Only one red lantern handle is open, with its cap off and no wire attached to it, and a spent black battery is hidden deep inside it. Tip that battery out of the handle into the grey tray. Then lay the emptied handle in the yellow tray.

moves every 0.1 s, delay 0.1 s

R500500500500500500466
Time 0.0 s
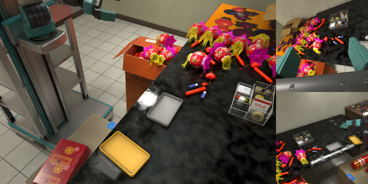C544 R485580442597522495487535407094e395519475

R501501500
R503502500
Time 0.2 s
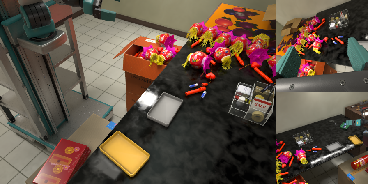C544 R485580442597522495487535407069e395519475

R509506500499498501500
R516511500498496502500
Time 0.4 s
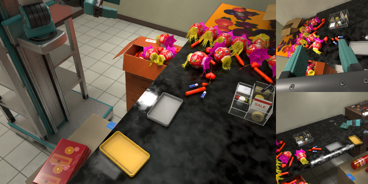C544 R487581442597522496488535407060e396519473

R527520499497494504500
R536526499496492505500
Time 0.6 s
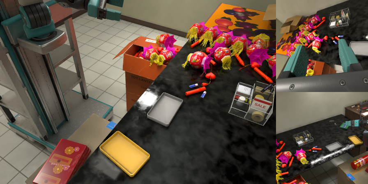C544 R492585442597525499491533406060e401520469

R542531499495490506500
R545533499495490506500
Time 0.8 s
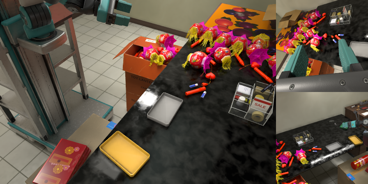C544 R500591442596529505496529404060e409523463

R546534499494490506500
R546534499494490506500
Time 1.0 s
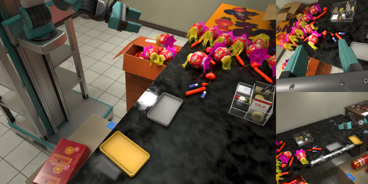C544 R510598441594533510502525403060e418528457

R546534498494490507500
R547535498494491507500
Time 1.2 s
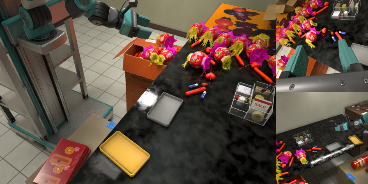C544 R520605441591538516508521403060e427533453

R546534498493491506500
R546534498493491506500
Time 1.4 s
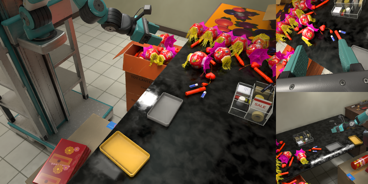C544 R529612441588543520513517402060e435540451

R546534498493491507500
R547535498493492507500
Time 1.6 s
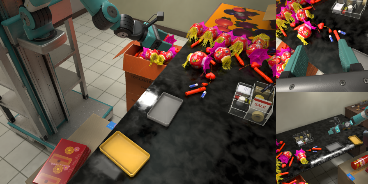C544 R539619441585548523519513403060e443547449

R546534497493492506500
R545534497493492506500
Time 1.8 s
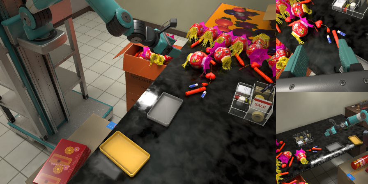C544 R549626440581553526524509403060e451556447

R544533497493493506500
R544532497493493506500
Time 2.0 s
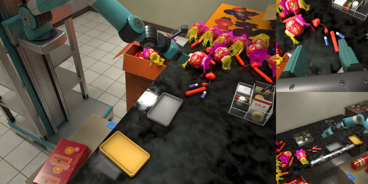C544 R558633440577558527529506405060e457567446

R538527497493494505500
R530521497495496504500
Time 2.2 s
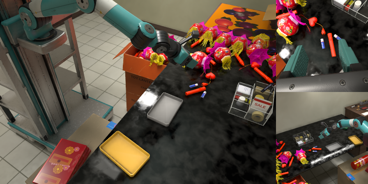C544 R566640440573562528534503406060e463580446

R520513498497498502500
R511508498498499501500
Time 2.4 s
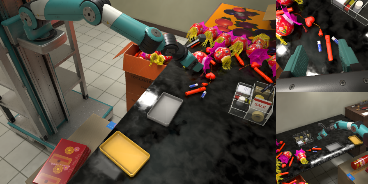C544 R570643439571565528536501407060e466589446

R504502499
hold
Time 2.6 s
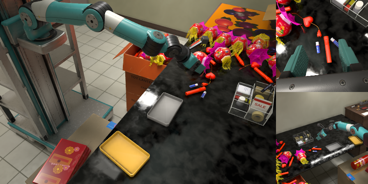C544 R571643439571565527536500407060e466592446

hold
hold
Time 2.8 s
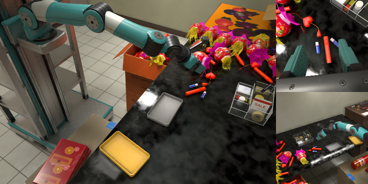C544 R571644439571565527536500407060e466592446

hold
R500505500e500505500
R500512500e500513500
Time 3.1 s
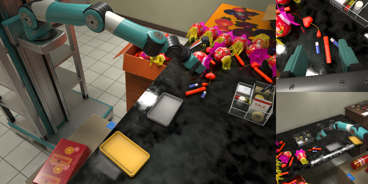C544 R571644439571565527536500407060e466593446

R500521500e500521500
R500526500e500525500
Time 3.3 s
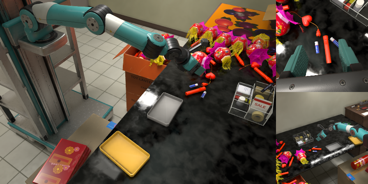C544 R571648439571565527536500407060e466597446

R500528500e500526500
R500528500e500526500
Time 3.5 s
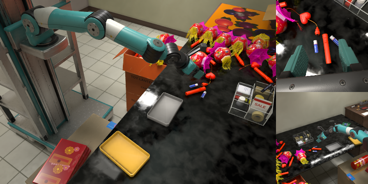C544 R571655439571565527536500407060e466603446

R500524500e500524500
R500522500e500522500
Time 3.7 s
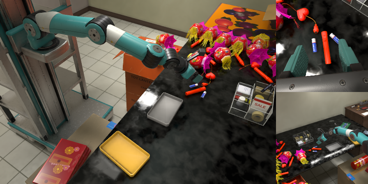C544 R572660439571565527536500407060e466608446

R500519500e500521500
R500515500e499519500
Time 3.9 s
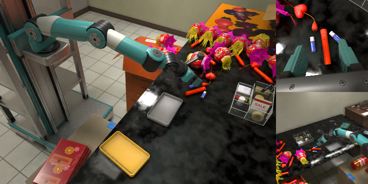C544 R572664439571565527536500407060e466612446

R500508500
hold
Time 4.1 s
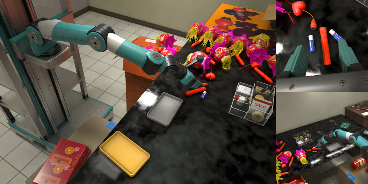C544 R572666439571565527536500407060e466615446

hold
hold
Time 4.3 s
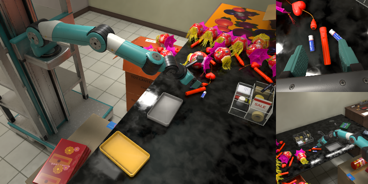C544 R572666439571565527536500407060e466615446

hold
R500503500500500500478
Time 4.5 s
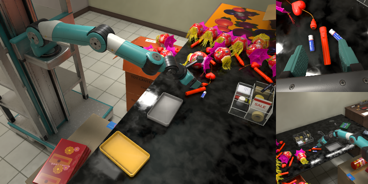C544 R572666439571565527536500407060e466615446

R500507499
R500515499
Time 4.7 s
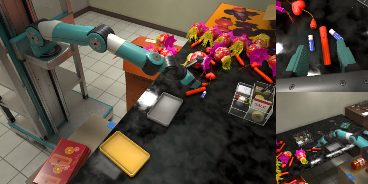C544 R572667439571565527536500407038e466616446

R500522499
R500527499
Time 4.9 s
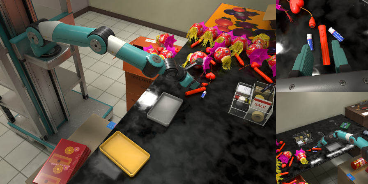C544 R572671439571565527536500407038e467619446

R500526500
R500521500
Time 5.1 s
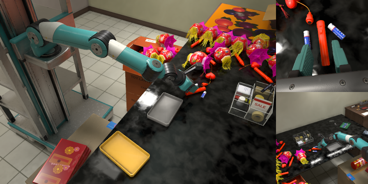C544 R572677439571565527536500407038e467623446

R500516500
R500510500
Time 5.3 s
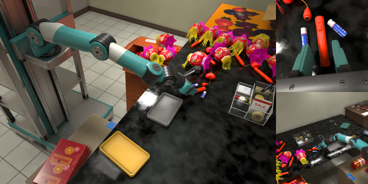C544 R572680439571565527536500407038e467626446

R500506500500500500475
hold
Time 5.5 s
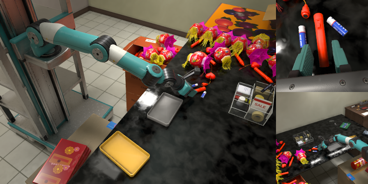C544 R572682439571565527536500407032e467627446

R500501500
R500500500
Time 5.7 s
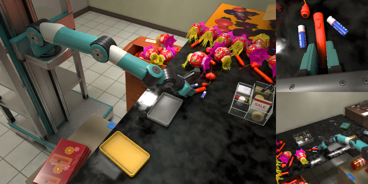C544 R572682439571565527536500407019e467627446

hold
hold
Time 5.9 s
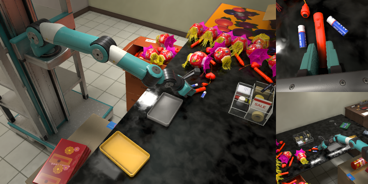C544 R572682439571565527536500407018e467627446

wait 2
R500497500
R500492500
R499483500
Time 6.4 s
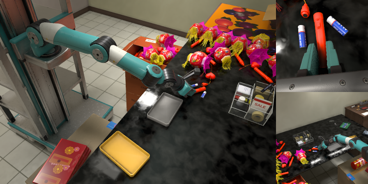C544 R572681439571565527536500407018e467626446

R495477498500501500500
R486477494500504500500
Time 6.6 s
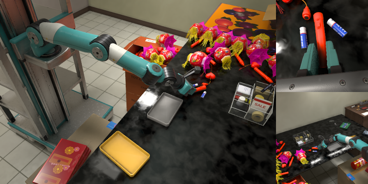C544 R571678439571565527536500407018e467620446

R475482490500507500500
R463491486500511500500
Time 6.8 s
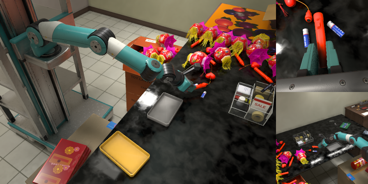C544 R568673437572564525532500405018e465608445

R453497483500514500500
R449500482500515501500
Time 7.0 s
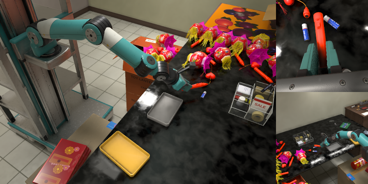C544 R560671434575564519524500403018e460597445

R448501481500515501500
R450502481500515501500
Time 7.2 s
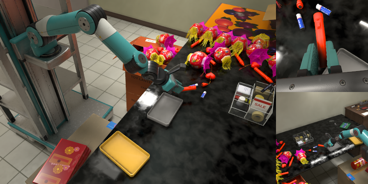C544 R549671430576564510514500401018e456588445

R450502480500515501500
R452501481500515501500
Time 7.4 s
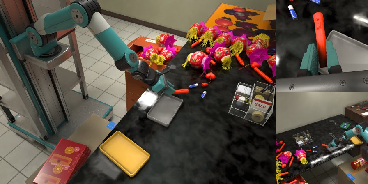C544 R539671426577564502503500400018e451582445

R453501481500515501500
R458502483500514500500
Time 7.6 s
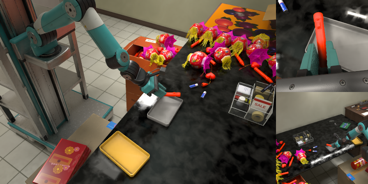C544 R529671422576564494492500400018e447577444

R463501485500513500500
R474501489501509500500
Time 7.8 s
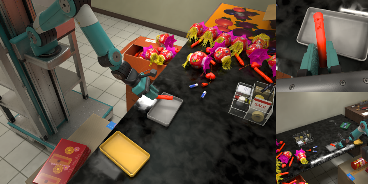C544 R521672418575564487483500402018e444574444

R486500494501505501500
R495501498500502501500
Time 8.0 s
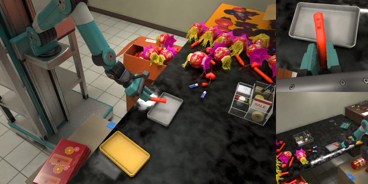C544 R516671416574564483477500403018e443573443

hold
hold
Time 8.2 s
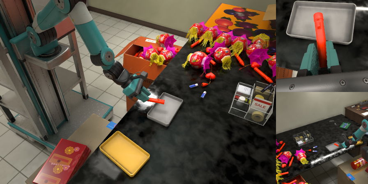C544 R515671416574565482476500403018e443573444

hold
R500500500501500501500
R500499500501500504500
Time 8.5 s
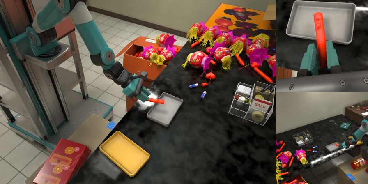C544 R515672416574565482476500403018e443573444

R502498499502500509500
R503498500504500514500
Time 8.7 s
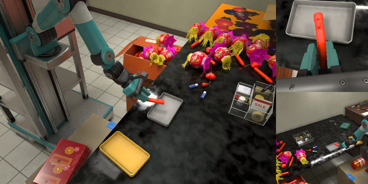C544 R515671416571568482476500403018e443572445

R503500500505501517500
R504500499505501519500
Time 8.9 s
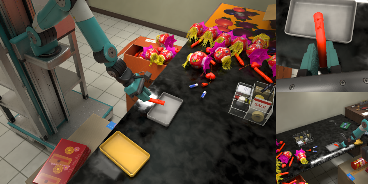C544 R516671416563576485476501403018e443571446

R506499498505500520500
R507497498505500519500
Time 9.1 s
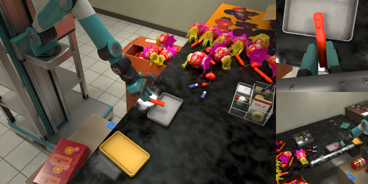C544 R517671415552584487475500403018e445572448

R508494498505500519500
R510490498505500519500
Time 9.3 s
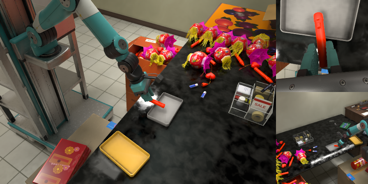C544 R518670415541591490475500403018e447574448

R510487497505500519500
R511486498505499519500
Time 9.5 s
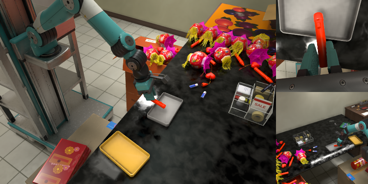C544 R521668414528596493475500403018e450578448

R511488497505500518500
R510490498504500517500
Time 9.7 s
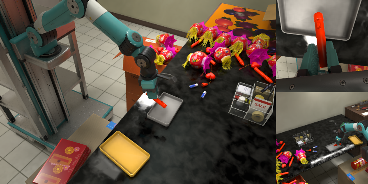C544 R523665414515599497476500403018e454584448

R506492499503500512500
R501492501502500507500
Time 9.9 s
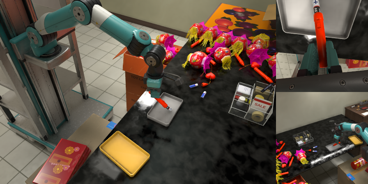C544 R525663414503600499475500403018e458589448

R495490501
R491487502
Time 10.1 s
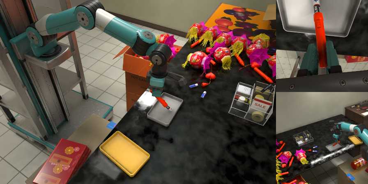C544 R525662414500600501475500403018e458589448

R488485502
R488487502
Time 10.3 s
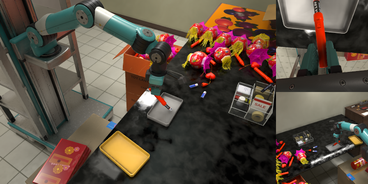C544 R523659414500600500475500403018e456585448

R492490502
R496494501
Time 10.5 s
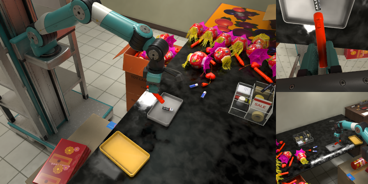C544 R520656414500600500475500403018e454583449

R498498501
hold
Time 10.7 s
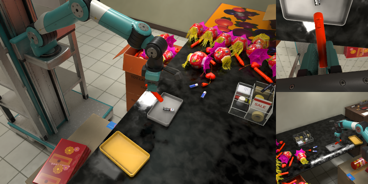C544 R520655415500600501475500403018e454582449

hold
hold
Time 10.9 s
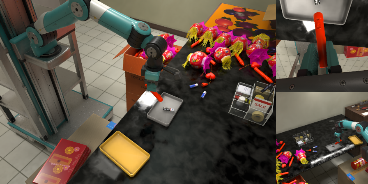C544 R519655415500600501475500403018e454582449

R499500498500500499500
R496501494499500497500
R490503485498501494500
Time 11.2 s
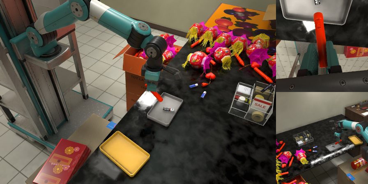C544 R519655414501600500475501403018e453581449

R484505476497502490500
R479506468496502486500
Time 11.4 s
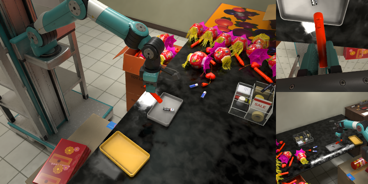C544 R517656411506600499474500403018e449578447

R477506464496502484500
R476508461495503483500
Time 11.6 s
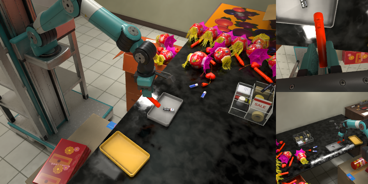C544 R512658404516599496473500404018e444574443

R477508461495503484500
R476509461494503484500
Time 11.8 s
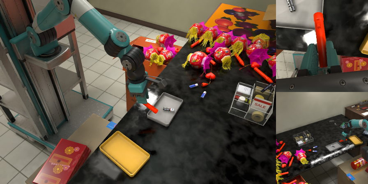C544 R508659396528596492471500404018e439572439

R477509461494503484500
R477510461494503483500
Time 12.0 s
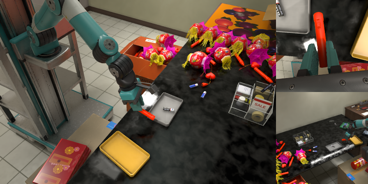C544 R503661388538592488469500405018e435572435

R478510460494503483500
R480511460494503484500
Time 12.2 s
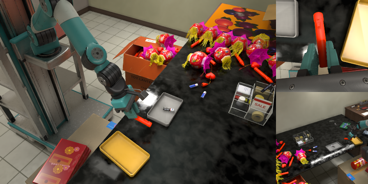C544 R498663379549586483467500406018e430573430

R481512461494503484500
R481515461494503484500
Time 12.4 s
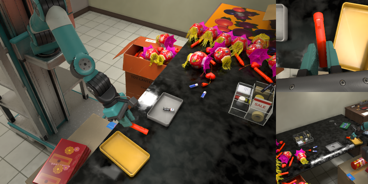C544 R495665371557579479465500406018e427577424

R483517466495503486500
R488520475496502490500
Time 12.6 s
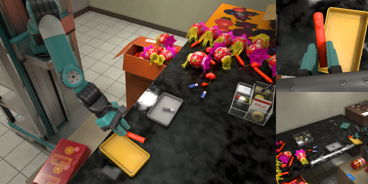C544 R491669363565571474463500407018e423582418

R493522484497501494500
R497521492498500497500
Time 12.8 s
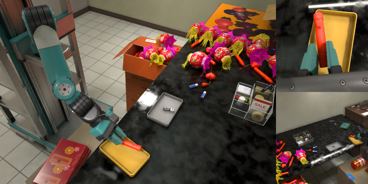C544 R489673358569566472462500407018e422586414

R499518497
R500512500
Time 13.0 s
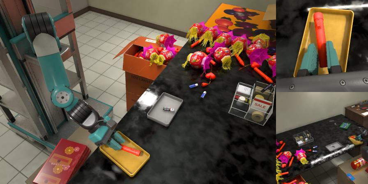C544 R488677357571565471462500407018e422590413

R500510501
R500506501
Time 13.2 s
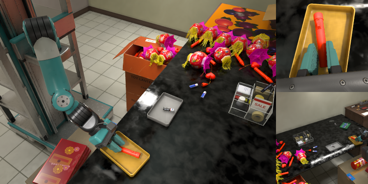C544 R488680357571565471462500407018e422591412

hold
hold
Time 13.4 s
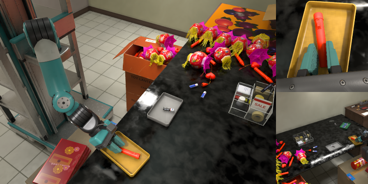C544 R488681357571565471462500407018e423592412

R500500500
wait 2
R500500500500500500510
R500499500500500500508
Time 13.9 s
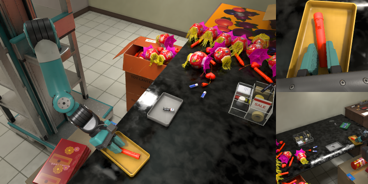C544 R488681357571565471462500407018e423592412

hold
hold
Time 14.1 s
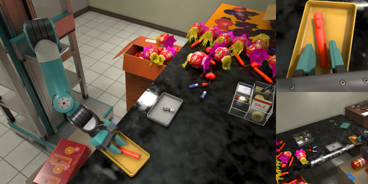C544 R488681357571565471462500407026e423592412

R500498500
R500494500
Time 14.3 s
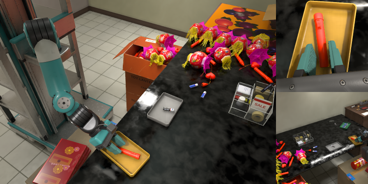C544 R488681357571565471462500407026e423591412

R499484501
R498470503
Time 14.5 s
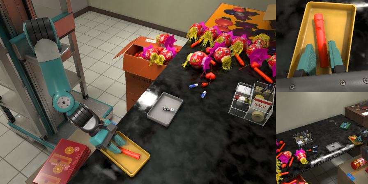C544 R488679357571565471462500407026e422590413

R494458509500500500540
R487454517500500500540
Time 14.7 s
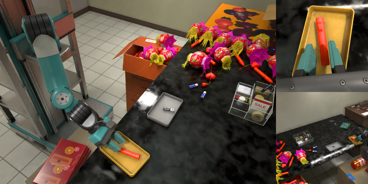C544 R487672358571565471462500407026e420583416

R485463519500500500540
R488476515500500500531
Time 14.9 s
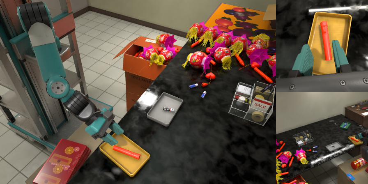C544 R484663362571565471462500407060e417575421

R494490509
hold
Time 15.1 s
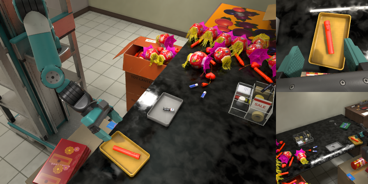C544 R482659365570565471462500407080e416572423

R500500501
hold
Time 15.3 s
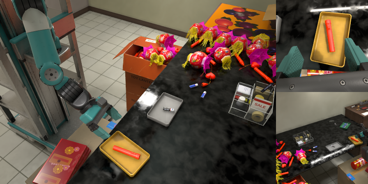C544 R482658365570565471462500407080e416572423

hold
hold
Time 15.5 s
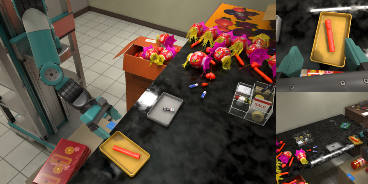C544 R482658365570565471462500407080e416572423

hold
hold
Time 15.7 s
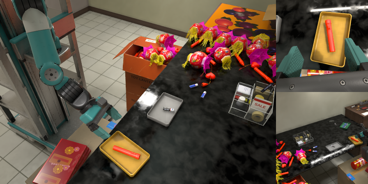C544 R482658365570565471462500407080e416572423

hold
hold
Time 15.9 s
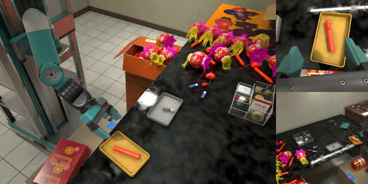C544 R482658365570565471462500407080e416572423

done
